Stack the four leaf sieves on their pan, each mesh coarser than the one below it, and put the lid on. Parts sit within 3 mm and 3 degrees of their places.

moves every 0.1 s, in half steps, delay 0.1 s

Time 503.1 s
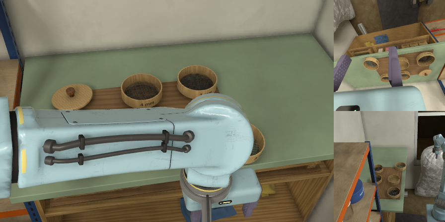C545 R519635326500600500402500481072e442571299

hold
B504500506
B514500520
B526500538
B536499552
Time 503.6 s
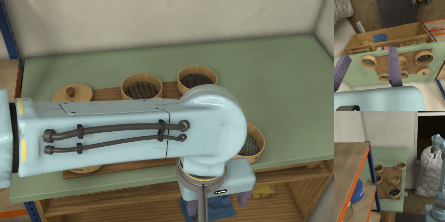C545 R515635337500600500403500476072e440571306

B541498560
B540497559
B535495551
B524495536
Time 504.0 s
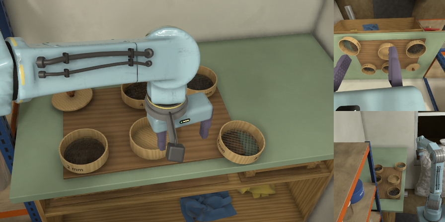C545 R502635370500600500409500459072e434571326

B511497518
hold
hold
hold
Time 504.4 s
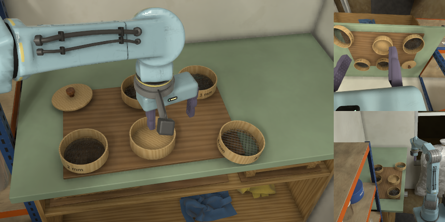C545 R500635375500600500410500457072e433571329

hold
hold
R507510517498494497460
R515520536498486494460
R524532559496476491460
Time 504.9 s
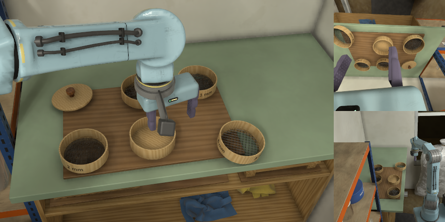C545 R501636377501600499411501454068e436572330

R530542574494470487463
R534548584494468485500
R534548584494468485500
R534546586494466485500
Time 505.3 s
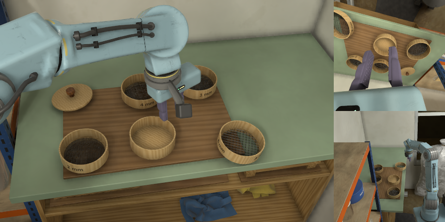C545 R508647395512599496426507433025e449577338

R535546588494466485500
R536548587493466483500
R536548587495466482500
R535546585494466485500e546544556
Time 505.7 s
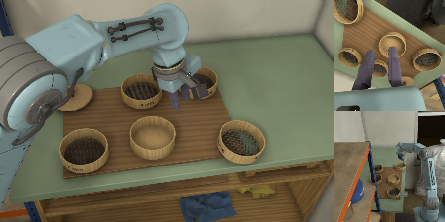C545 R516657415525597496446511416025e460586350

R535546585494466485500e545548557
R536546587494466485500
R534546586494466485500
R535546585494466485500
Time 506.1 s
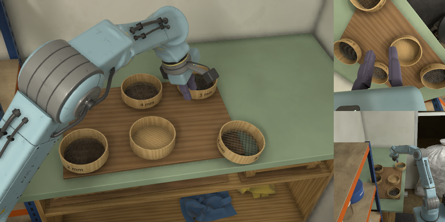C545 R522666431534594499467511406025e469597364

R535546585496466483500
R535546585495466482500
R534544586493466483500
R536546590494466485500
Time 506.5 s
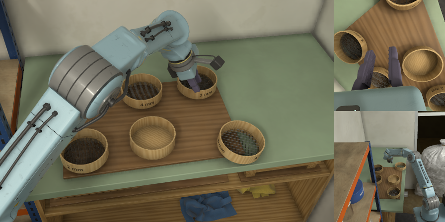C545 R529676450545589505494509401025e473611378

R536546587494466485500
R535544585494466485500
R532544585494468485500
R527536567495474486500
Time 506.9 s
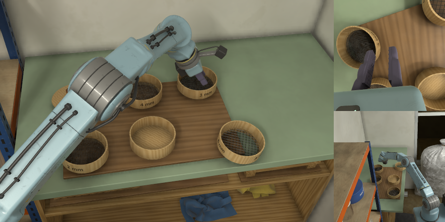C545 R536686469552585513519503402025e474630392

R519524545498480490500
R510508522
R506504508
hold
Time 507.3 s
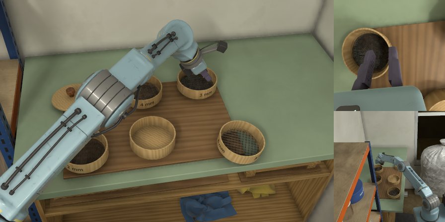C545 R539691478555582517530500405025e474638397

hold
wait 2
R500498500
hold
hold
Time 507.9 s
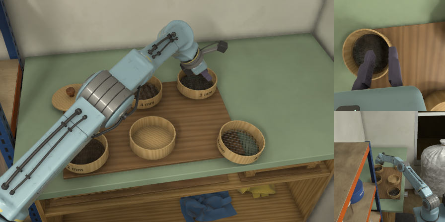C545 R539691478555582518530500405025e474638397

hold
R502514499
R502530499
R500548497e512518496
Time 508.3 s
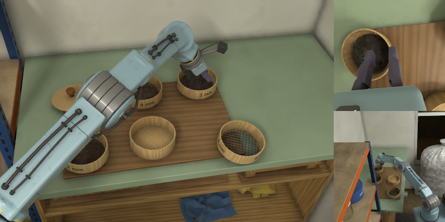C545 R540694477555582518530500405025e474639397

R499556498
R502556499
R501548502
R500536503
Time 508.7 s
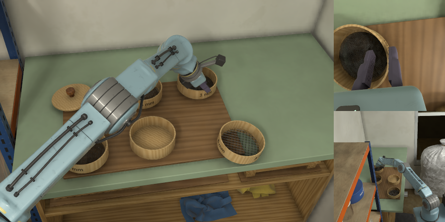C545 R539706477555582518530500405025e476644397

R498528504
hold
R500504500
hold
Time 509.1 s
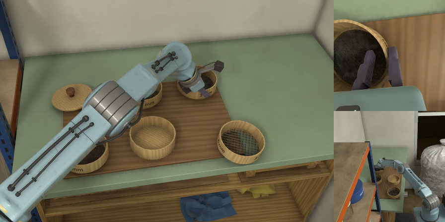C545 R539709478555582518530500405025e476646398

hold
hold
hold
R500500500500500500475
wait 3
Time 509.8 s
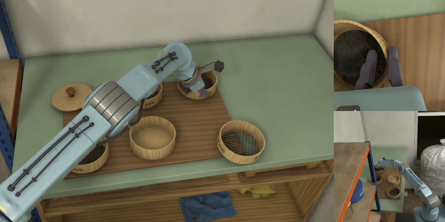C545 R539709478555582518530500405011e476646398

hold
hold
hold
hold
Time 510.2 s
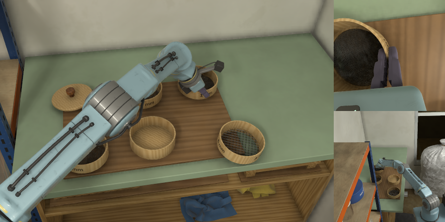C545 R539709478555582518530500405004e476646398

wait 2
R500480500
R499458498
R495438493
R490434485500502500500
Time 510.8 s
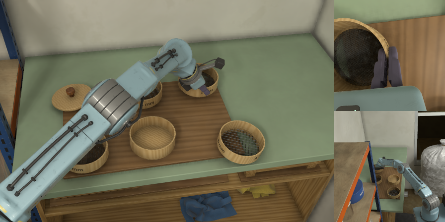C545 R539703477555582518531500405004e475641397

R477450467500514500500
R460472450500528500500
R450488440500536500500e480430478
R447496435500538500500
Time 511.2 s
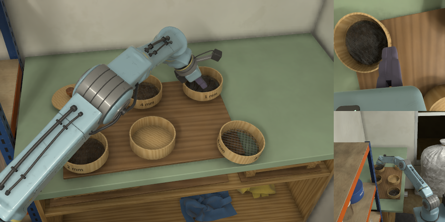C545 R533694469557582510517500402000e472626392

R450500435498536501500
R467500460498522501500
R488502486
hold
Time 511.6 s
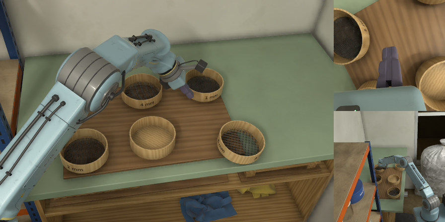C545 R525693458558582499497500400000e468618389

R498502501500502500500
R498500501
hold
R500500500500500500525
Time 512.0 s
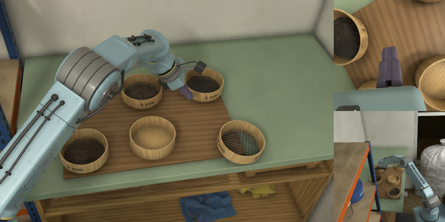C545 R525694459558582498496500400000e468618390

R509502509500498500500
R525504522500496500500
R541510537500494500500
R553512548500490500500
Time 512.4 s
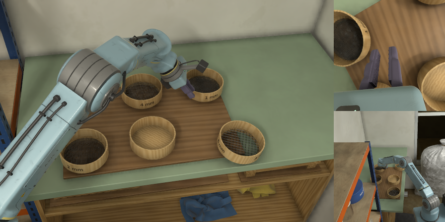C545 R528694462558582499498500400025e470624393

R553516548500490500500
R547526543500492500500
R535536532500494500500
R516548516
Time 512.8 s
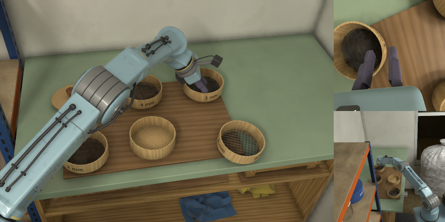C545 R539700472557582503505500400025e472643400

R503548505
R501540504
R501528504
R500512503
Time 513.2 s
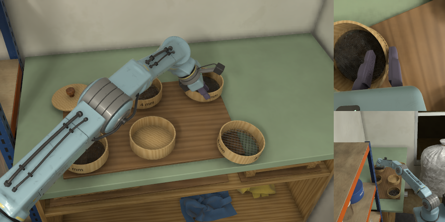C545 R540709473557582503505500400025e473649402

R500502500
hold
hold
R500500500500500500475
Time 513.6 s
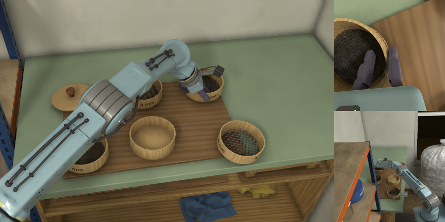C545 R540709473557582503505500400025e473649402

hold
hold
hold
hold
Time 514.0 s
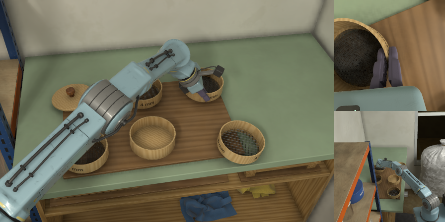C545 R540709473557582503505500400005e473649402

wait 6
R498502501
hold
hold
R500480500
R499458498
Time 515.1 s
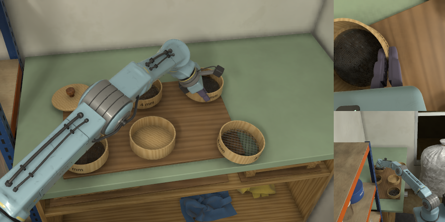C545 R540709473557582503505500400004e472648402

R495436493
R490434485500504500500
R474448470500516500500e495436479
R456470455500528500500
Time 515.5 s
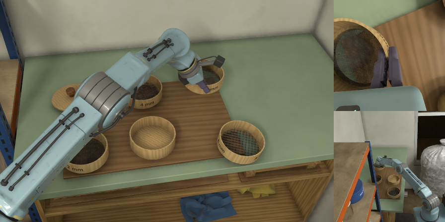C545 R537695470557582500500500400004e471637398

R448486446500534500500
R444494444500536500500
R444498444500538500500
R442498445500538500500
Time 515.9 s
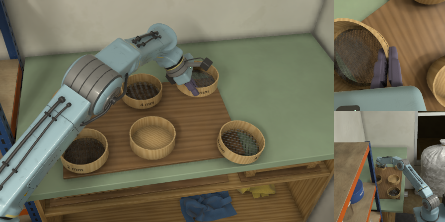C545 R527693459556582487478500403004e466623395

R441500446500538500500
R441500446500538500500
R443500450498538501500e486474490
R444500451500538503500
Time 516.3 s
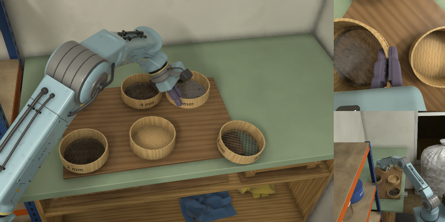C545 R514693447551582472451500413004e462615392

R445500453501538502500
R444500451500538500500
R446500455500538500500
R447502456500538500500
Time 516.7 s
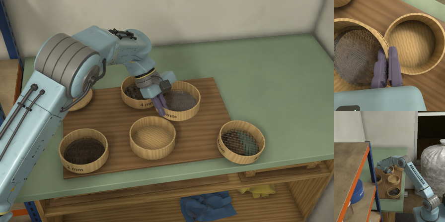C545 R503693437541582459429500430004e459610390

R449500458500538500500
R451502461498536501500
R461500469498528501500
R473500480500520500500
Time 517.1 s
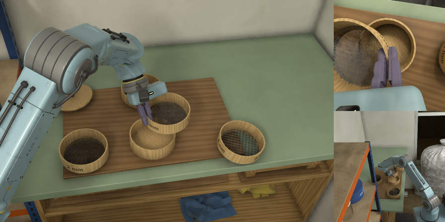C545 R491693427527582449412500453004e456606388

R488500489500512500500
hold
hold
hold
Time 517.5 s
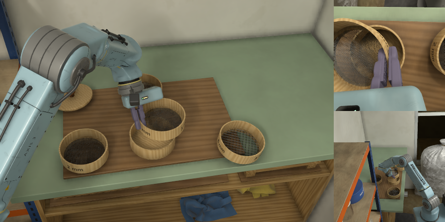C545 R490693426524582448409500458004e456606388

R484504494e503496493
R470510489
R470516489
R477520492
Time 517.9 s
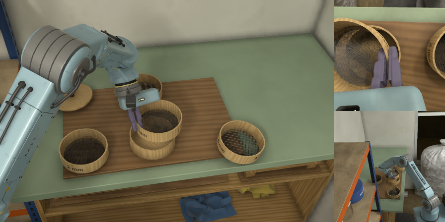C545 R486695424525582448410500457004e456605387

R487520495
R496520498
R500520500
R500516500
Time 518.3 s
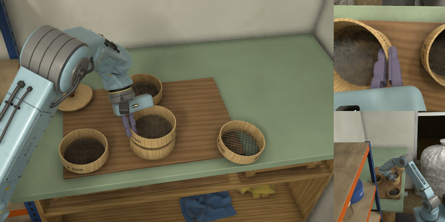C545 R483699423524582447409500457004e456606388

R500508500
hold
hold
R500502500500500500519
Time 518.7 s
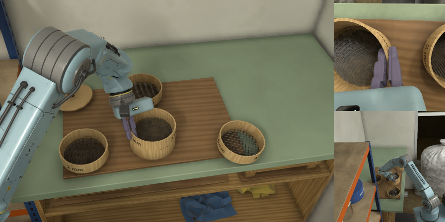C545 R483701423524582448410500457004e457607388

hold
hold
hold
hold
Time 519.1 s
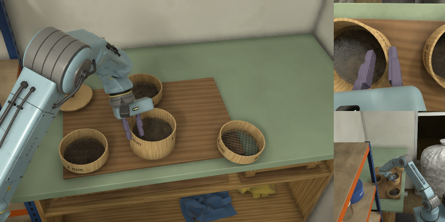C545 R483701423524582448410500457025e457607388

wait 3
R497478500
R492458496
R479446495502502499500
R467448494500508500500
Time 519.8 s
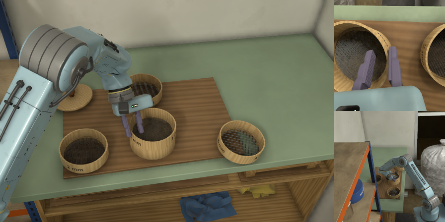C545 R482695422524582448409500457025e454602385

R446468496500520500500
R432492497500530500500
R424506497498536501500e492500506
R423508498498538501500e495502506
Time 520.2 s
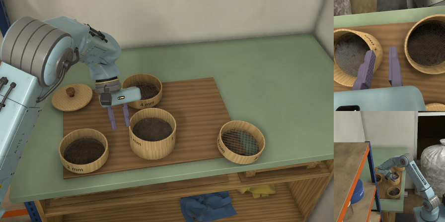C545 R470690421516582445404500473025e450599385

R423510498500538500500e492500506
R421510499501536502500
R423510498501536502500
R426510498500536500500
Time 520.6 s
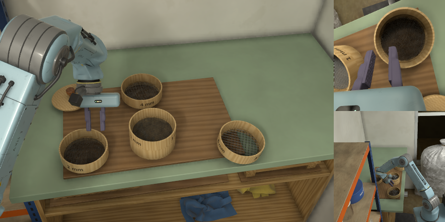C545 R451692421498582443400500504025e447599386

R424510499500536500500
R427508500501534502500
R441506500501528502500
R458504500500520500500
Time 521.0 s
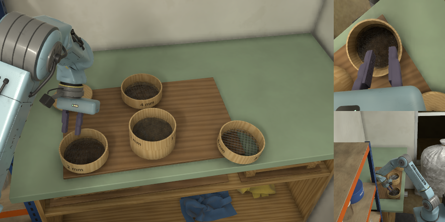C545 R437694420485582445404500527025e444598387

R478502500500512500500
hold
hold
R504520502
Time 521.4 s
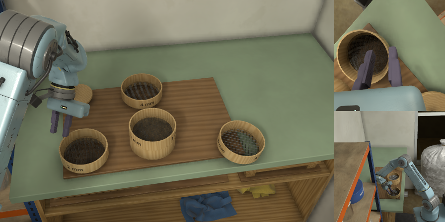C545 R433694420481582446406500534025e443597387

R505540504
R503552505e519532523
R501552502
R504546499
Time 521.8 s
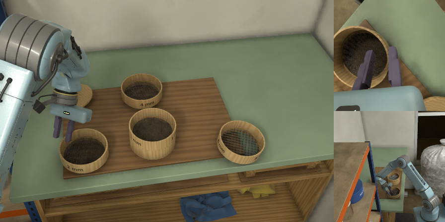C545 R434704421481582446406500534025e447603391

R504534499
R503520498
hold
hold
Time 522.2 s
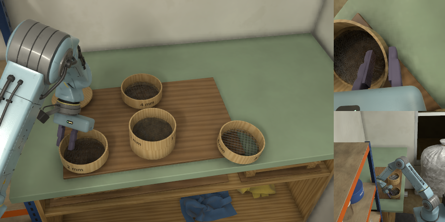C545 R434709421481582446406500534025e448606393

hold
R500500500500500500475
hold
hold
hold
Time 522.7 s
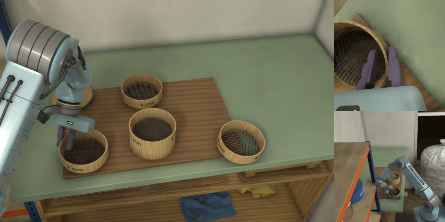C545 R434709421481582446406500534008e448606393

hold
hold
hold
hold
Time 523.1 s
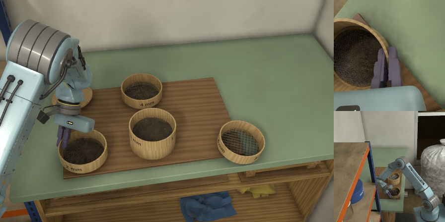C545 R434709421481582446406500534004e448606393

R500482500
R500460500
R500438500
R503428500
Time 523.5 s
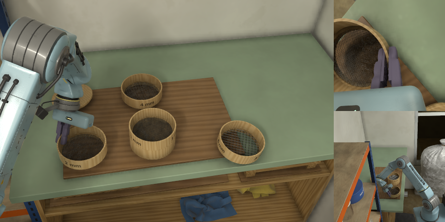C545 R434699421481582446406500534004e446602390

R517420503500498500500
R536422506498494501500
R566448510498488501500
R591478515500482500500
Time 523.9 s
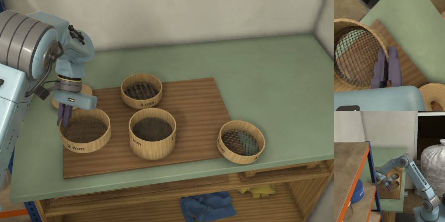C545 R445685423484582445404499527004e445596384

R604494515500478500500e536524506
R602498514499476498500e537526508
R604498513499476498500
R604500513499478498500
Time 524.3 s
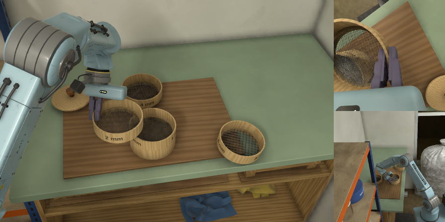C545 R467685426494582443401499510004e453601386

R602500514500478500500
R597500513502478499500
R577500509502484499500
R553500507499490498500
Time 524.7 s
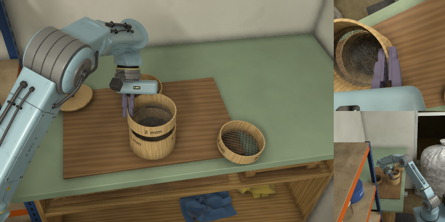C545 R486684428501582443400499497004e458607388

R527500503499494498500
R508500501
hold
hold
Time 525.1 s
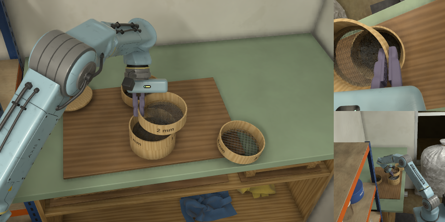C545 R488684429503582443400500495004e459609389

R484506501
R468512500
R468516500
R477520499
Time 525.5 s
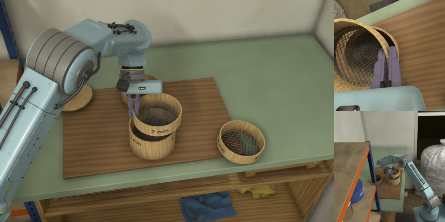C545 R482687429503582443400500495004e457608389

R487522499e507506500
R496520501
R500518500
R498516501
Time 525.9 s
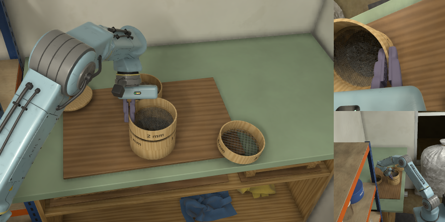C545 R481691429503582443400500495004e458609390

R500510500
hold
hold
hold
R500500500500500500519
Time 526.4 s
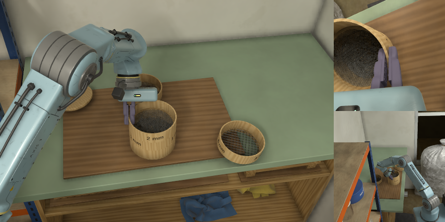C545 R481692429503582443400500495004e459610390

hold
hold
hold
hold
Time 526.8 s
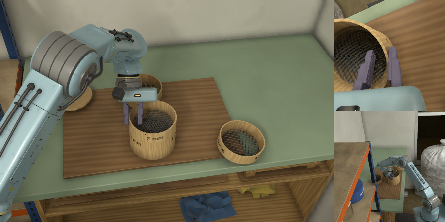C545 R481692429503582443400500495025e459610390

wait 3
R496480501
R492460503
R490446510500496500500
R490450521500490500500
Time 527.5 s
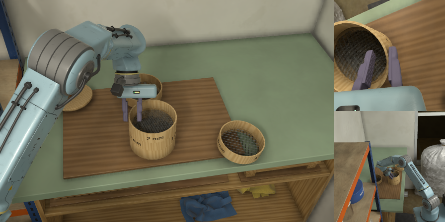C545 R480685430503582443400500494025e456607389

R495470538500480500500
R497494551500470500500
R499510557500464500500
R499516557500462500500
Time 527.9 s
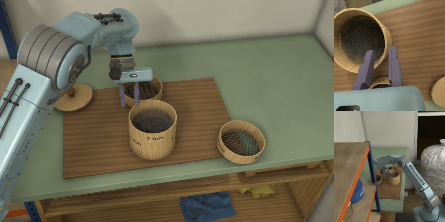C545 R479682440515582445403500474025e452610394

R497520556499464498500
R497524556499464498500
R495526555500462500500
R493526553500464500500e491532526
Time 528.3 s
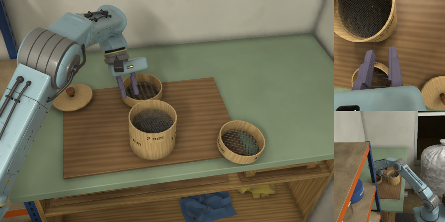C545 R478686450528582449413500451025e447617402

R492526552502464499500
R494526551502464499500
R494520541500472500500
R496514529500482500500
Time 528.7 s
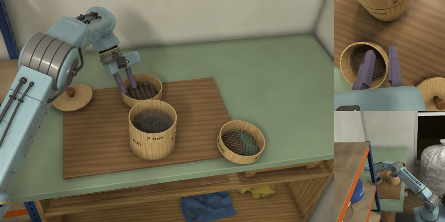C545 R477692461540582459428500430025e445623407

R499508513500490500500
hold
hold
R500500500
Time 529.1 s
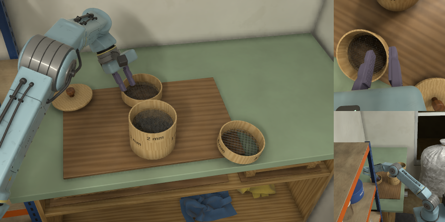C545 R476693464543582461433500426025e444624407

R501504502
R502520506
R504540509
R503554508
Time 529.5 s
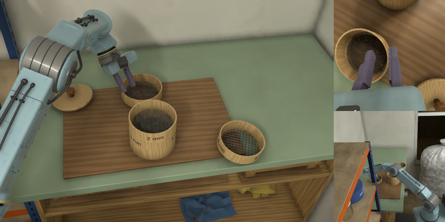C545 R477698465542582461433500426025e445627409

R503556505
R502548503
R503538505
R502520503
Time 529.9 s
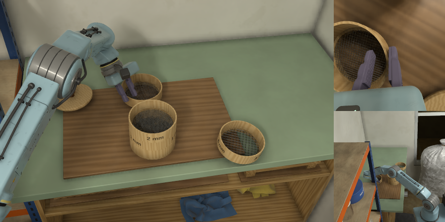C545 R477708466543582461433499426025e446633412

R501506502
hold
hold
R500500500500500500475
hold
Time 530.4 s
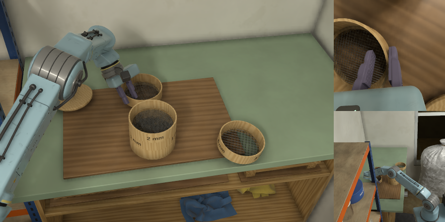C545 R477709466543582461433500426025e446634412

hold
hold
hold
hold
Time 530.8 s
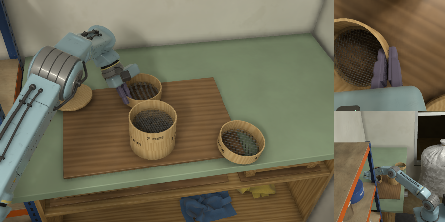C545 R477709466543582461433500426004e446634412

hold
hold
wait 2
R500482500
R499460498
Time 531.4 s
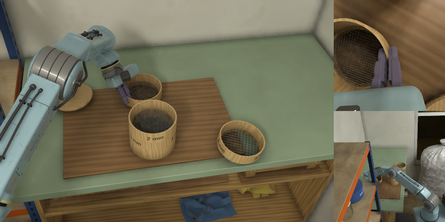C545 R478708466542582461433499426004e446633412

R499436498e499466484
R500424500
R502410499
R499404496500502500500
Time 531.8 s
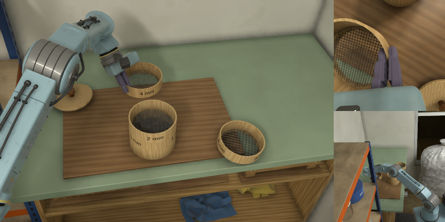C545 R477692466542582461433500426004e444625409

R506414477500508500500
R512432455500516500500
R515462438500526500500
R515484434500532500500
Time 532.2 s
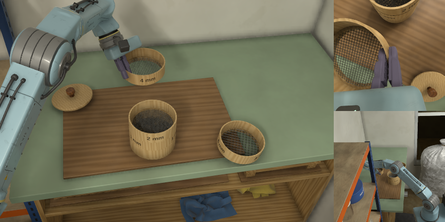C545 R480677458538582457425500434004e444615402

R516496432500534500500e529470465
R516498432500534500500
R519498433500534500500
R519498436500536500500
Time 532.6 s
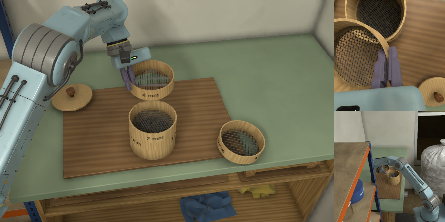C545 R483676443525582449410500456004e450608394

R520498437498534501500
R521498439498532501500
R516498452499526498500
R511498468499518498500
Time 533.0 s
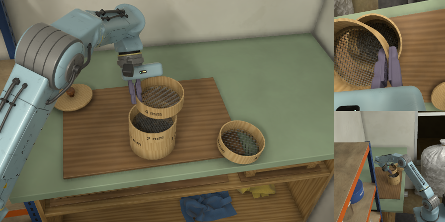C545 R488676430512582444402500478004e454604388

R506500484500508500500
hold
R500498500
hold
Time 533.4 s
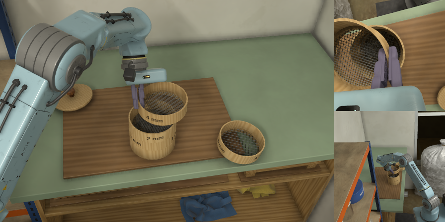C545 R488676428510582443402500482004e455603386

hold
hold
R483506497e501496494
R469512495
R469514495
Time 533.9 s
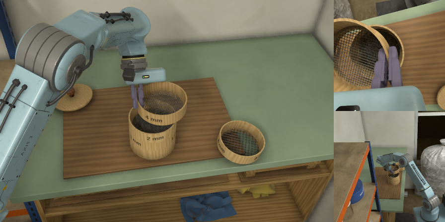C545 R486677428510582443402500482004e455603386

R475518496
R486520498
R496520501
R500520500
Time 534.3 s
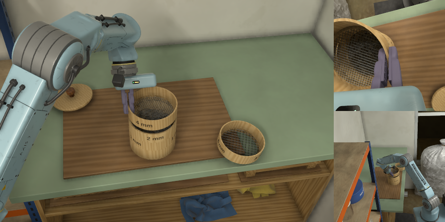C545 R482681427510582443402500482004e454603386

R500516500
R500508500
hold
hold
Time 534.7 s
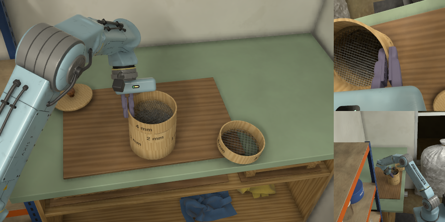C545 R482684427510582443402500482004e455604386

R500500500500500500519
hold
hold
hold
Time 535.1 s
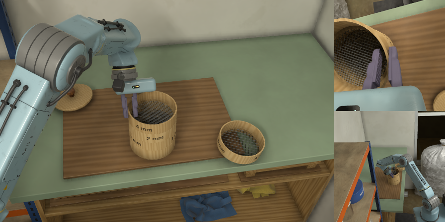C545 R482684427510582443402500482025e455604387

hold
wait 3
R497478500
R496456498
R507444495503500500500
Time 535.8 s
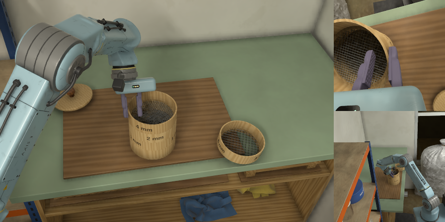C545 R481680427510582443402500482025e453601385

R530448494504498502500
R568468492508498504500
R595494490512496506500e548516481
R611510488513494508500e561526482
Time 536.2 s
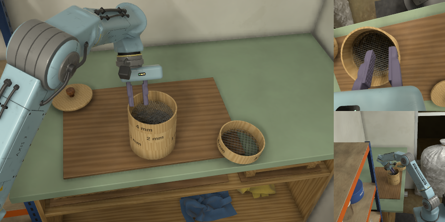C545 R494672425509585448402498480025e458601381

R611512488515494507500
R605520490515494507500
R605532490515494507500
R602546489515494507500
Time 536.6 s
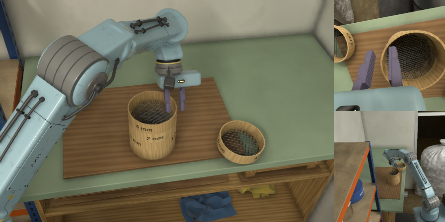C545 R518677423506591458403494475025e470609379

R595556490516496506500
R592562492516496506500
R586562491513494505500
R569550493511494505500
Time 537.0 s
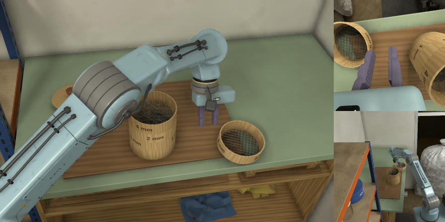C545 R536688421502594467404493472025e483623378

R548536496510496503500
R523518498
hold
R501500502
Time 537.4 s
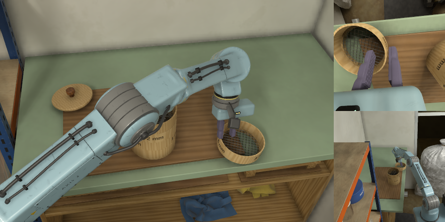C545 R544694420501596472405492469025e487630377

hold
hold
R501520509
R503540515
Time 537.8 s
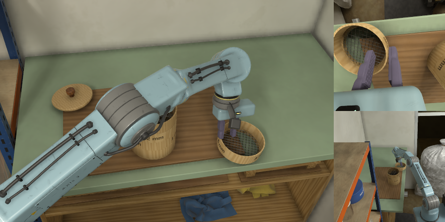C545 R545695421502596472405492469025e487631378

R503554515
R501552509e513534505
R501548504
R501538502
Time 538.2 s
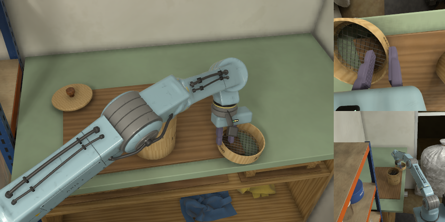C545 R545708423501596472405492469025e490638380

R500520503
hold
hold
hold
R500500500500500500475
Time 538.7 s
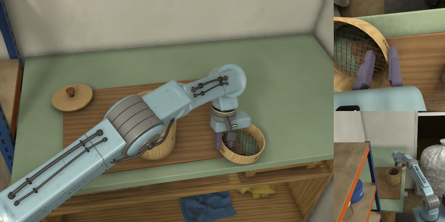C545 R545709423501596472405492469025e490640380

hold
hold
hold
hold
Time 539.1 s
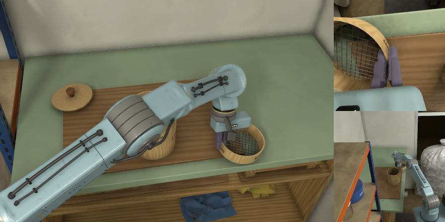C545 R545709423501596472405492469003e490640380

hold
hold
hold
R500480500
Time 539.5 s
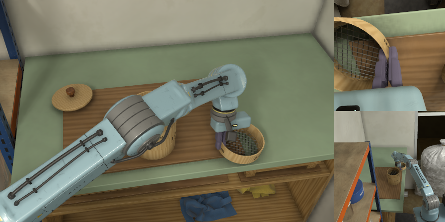C545 R545709423501596472405492469002e490640380

R500458500
R500436500
R500422500
R499408498
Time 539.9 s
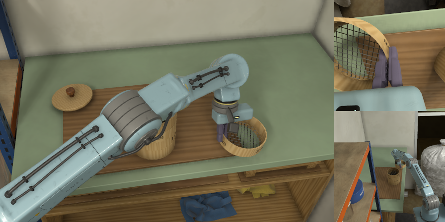C545 R545697423501596472405492469002e488635380

R497400500500502500500
R492404503500508500500
R483412507497514500500
R462436512497522500500
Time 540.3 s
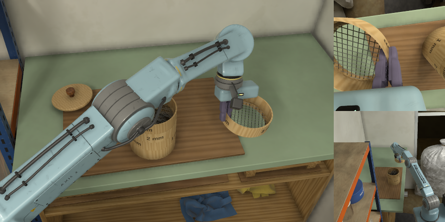C545 R542674424500596471403493476002e484631383

R443458516497530500500
R430474515496536498500
R427486517496536498500e470444489
R427494517496534498500e475452488
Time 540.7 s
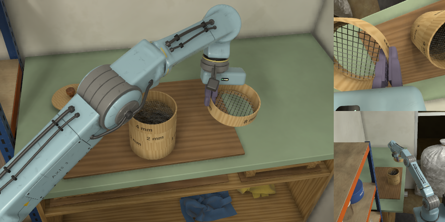C545 R527669428493595470400494502002e477620382

R430496515496534498500e473458492
R428498516497536500500
R431498517499534498500
R433498515496534498500
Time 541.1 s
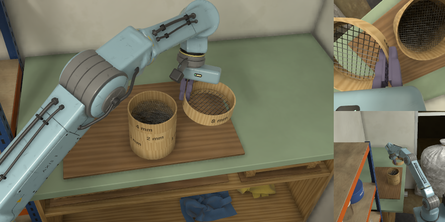C545 R512669431487595471404495529002e472611380

R431496517496536498500
R434498514496534498500
R436498513496534498500
R437498515498534497500
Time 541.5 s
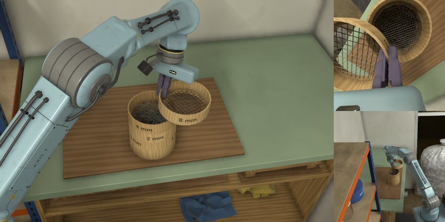C545 R497669434481594472415498553002e465605380

R443498513499532498500
R452498509497526500500
R467498506497518500500
R485500503500510500500
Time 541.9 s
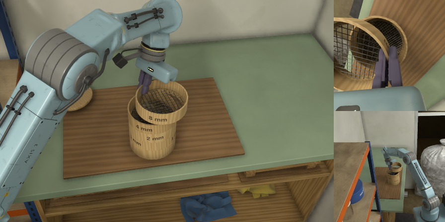C545 R488668436477594475425500567002e461601380

R496500501
hold
hold
R491504516
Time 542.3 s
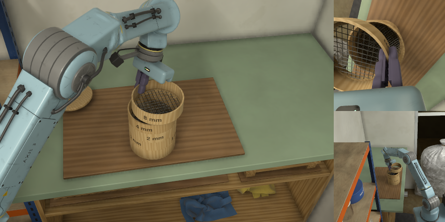C545 R488668436477594475426499567002e460601379

R483510529
R482518530
R489518520
R494520512
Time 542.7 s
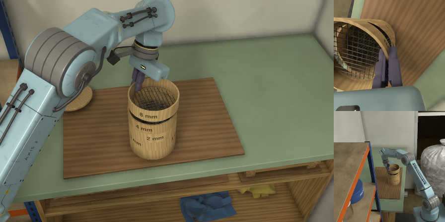C545 R485672442477594475426500567002e460604384

R498522504
R500520500
R502514499
R500508500499500498500
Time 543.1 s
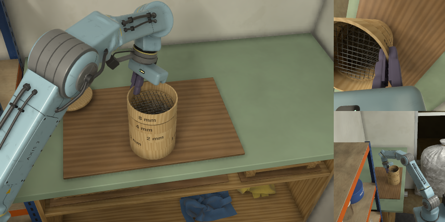C545 R485676442477594475426499567002e460605384

hold
hold
hold
R500502500500500500540
hold
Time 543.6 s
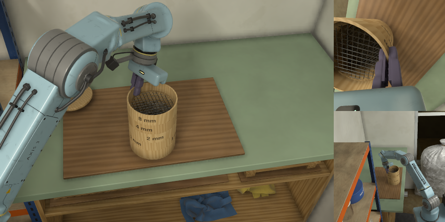C545 R485676442477594475426500567003e460605385

hold
hold
hold
hold
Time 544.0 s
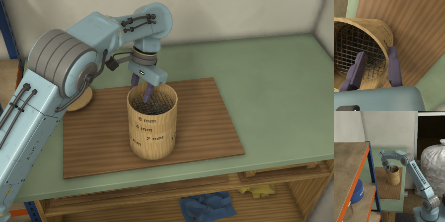C545 R485676442477594475426500567046e460605385

hold
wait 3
R498478501
R493458505e497494495
R482446513501502502500
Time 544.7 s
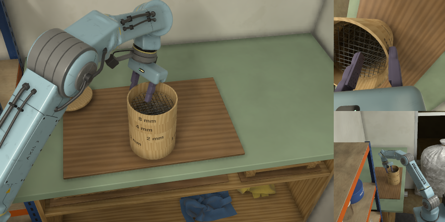C545 R484672442477594475426500567046e460604384

R469450522500508503500
R448474534498520504500
R432502543496530505500
R432524545496534505500
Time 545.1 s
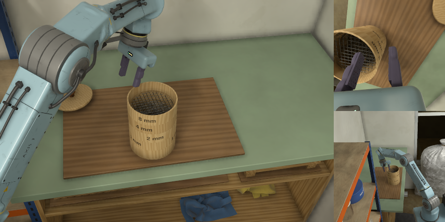C545 R474666449472593477436499577046e455604387

R432532545499536506500
R432538545499536506500
R433542544497536507500
R434544546497536507500
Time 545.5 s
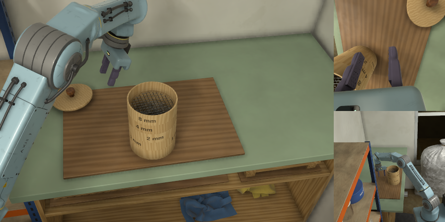C545 R459674459463591484459499591046e451607392

R436542545499536506500
R434542546499538506500
R436542545499536506500
R436544545499536506500e483514521
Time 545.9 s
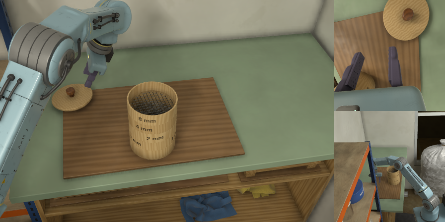C545 R443684470456589495489500599046e446610397

R435544543497536507500
R438542544497536507500
R439540542498534504500
R452532533500526503500
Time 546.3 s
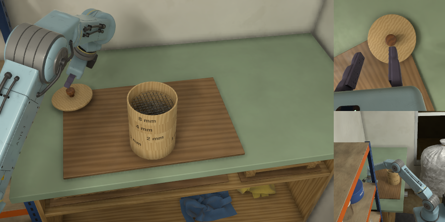C545 R429693479452588505515502599046e441613402

R467522526500518503500
R485510513501510502500
hold
hold
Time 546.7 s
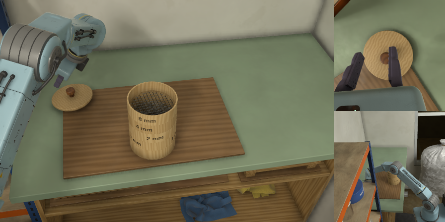C545 R426695481452587509521502598046e439615404

R502500499500500500500
R502504499
R512516496499500498500
R523532494495500496500
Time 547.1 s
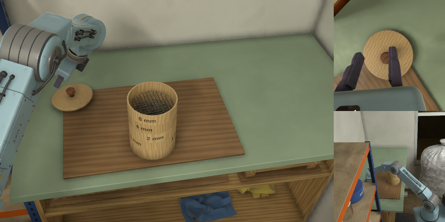C545 R427697481452587509521502598046e439615404

R521546492
R513548494
R507544493
R505534494
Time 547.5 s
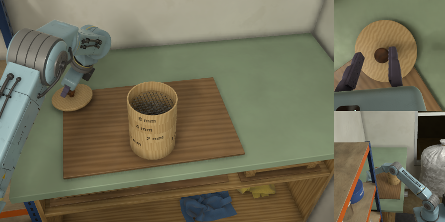C545 R431707479453588507521504598046e441620406

R502518496
hold
hold
hold
R500502500500500500460
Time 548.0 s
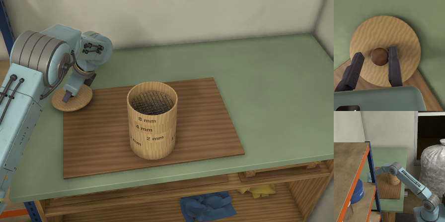C545 R431709478453588507521504598046e442620407

R500500500500500500460
R500500500500500500460
R500500500500500500465
hold
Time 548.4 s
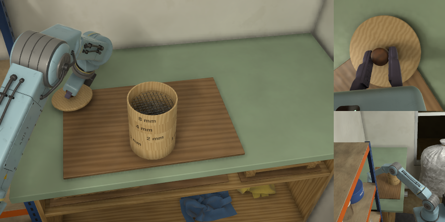C545 R431709478453588507521504598027e442620407

hold
hold
hold
R500480500
R500458500
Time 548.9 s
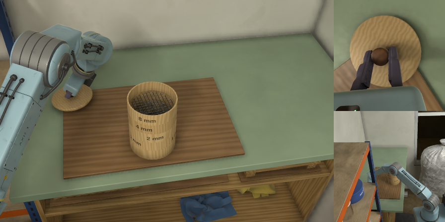C545 R431708478453588507521504598026e442620406

R504438495
R512426489
R523416481501502502500
R530408474502504503500e516448452
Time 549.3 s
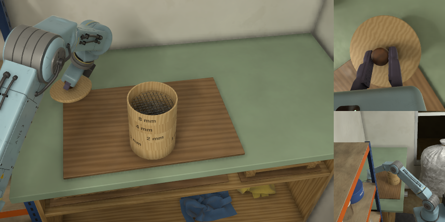C545 R433695477453588507521503598026e441611401

R534406469502504503500
R538406466502504503500
R540410462502504503500
R547418460501504504500
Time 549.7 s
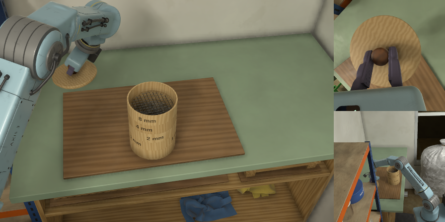C545 R440674470451587511525502597026e444600390

R558436450501504504500
R566452441502504503500
R573472434502504503500
R575484433501504504500
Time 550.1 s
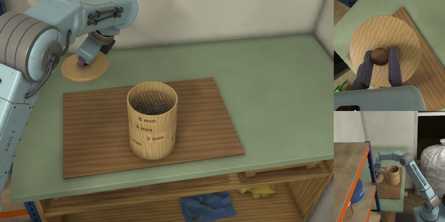C545 R456661457449585514528501596026e448593379

R579492432501502504500
R578494431502502503500
R577494432502504503500e535494456
R577494432502504503500
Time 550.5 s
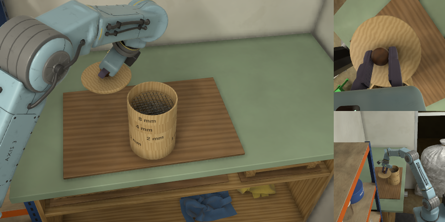C545 R471660444447584516530500595026e455591369

R577496432501504504500
R573496434500504503500
R559496449501504502500
R541498464501502502500
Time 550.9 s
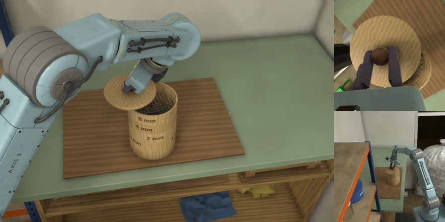C545 R487658430446582519533500594026e462591363

R519500482
hold
hold
hold
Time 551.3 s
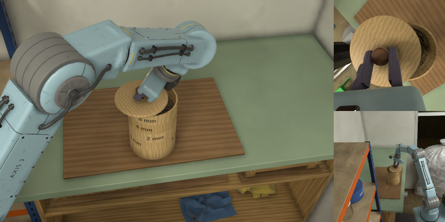C545 R491658426446582519533500594026e463592362

hold
R514504517
R527510535
R531516541
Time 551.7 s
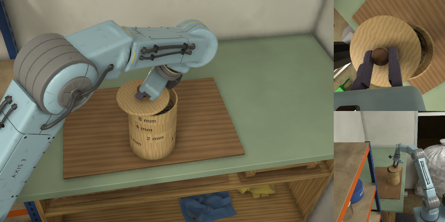C545 R494659430446582519533500594026e465595365

R526518538
R517520525
R507524510
R501522502
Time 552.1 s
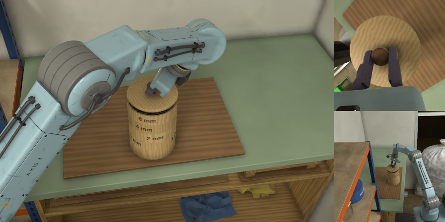C545 R497664435446582519533500594026e469601369

R500518500
hold
hold
hold
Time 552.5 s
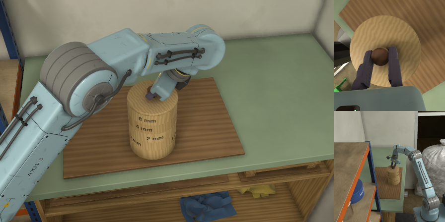C545 R497666435446582519533500594026e470601370

R500500500
R500502500500500500540
R500502500500500500540
R500500500500500500540
R500500500500500500535
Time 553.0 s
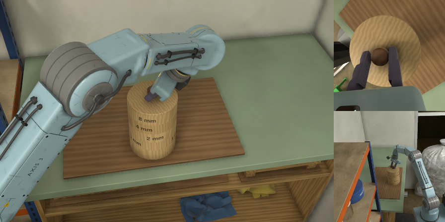C545 R497667436446582519533500594044e470601370

hold
hold
hold
hold
R502480503
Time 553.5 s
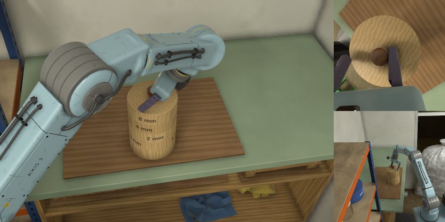C545 R497667436446582519533500594072e470601370

R502460506
R499444506
R497432502
R490420492
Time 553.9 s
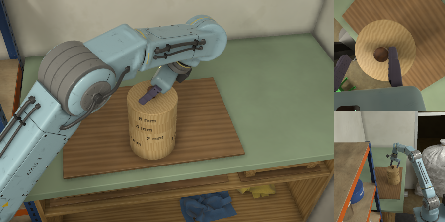C545 R497655436446582519534500594072e468600369

R481416484
R481430484
R486450488e492482481
R494476495
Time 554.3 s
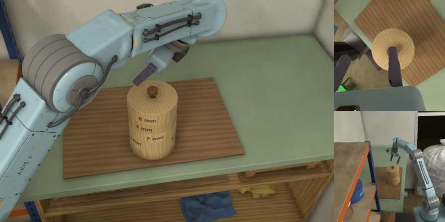C545 R494641434446582520533500594072e464594365

hold
hold
R500500500
hold
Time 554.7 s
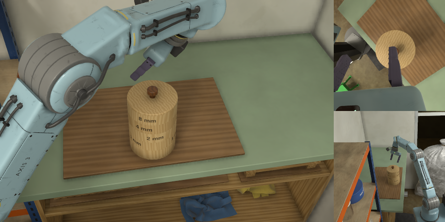C545 R494639433446582519533500594072e464594365

hold
hold
hold
hold
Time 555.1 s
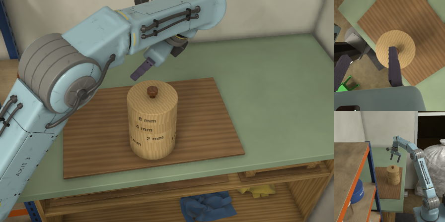C545 R494639433446582519533500594072e464594365

hold
hold
hold
hold
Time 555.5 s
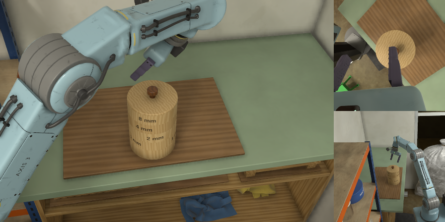C545 R494639433446582519533500594072e464594365

done
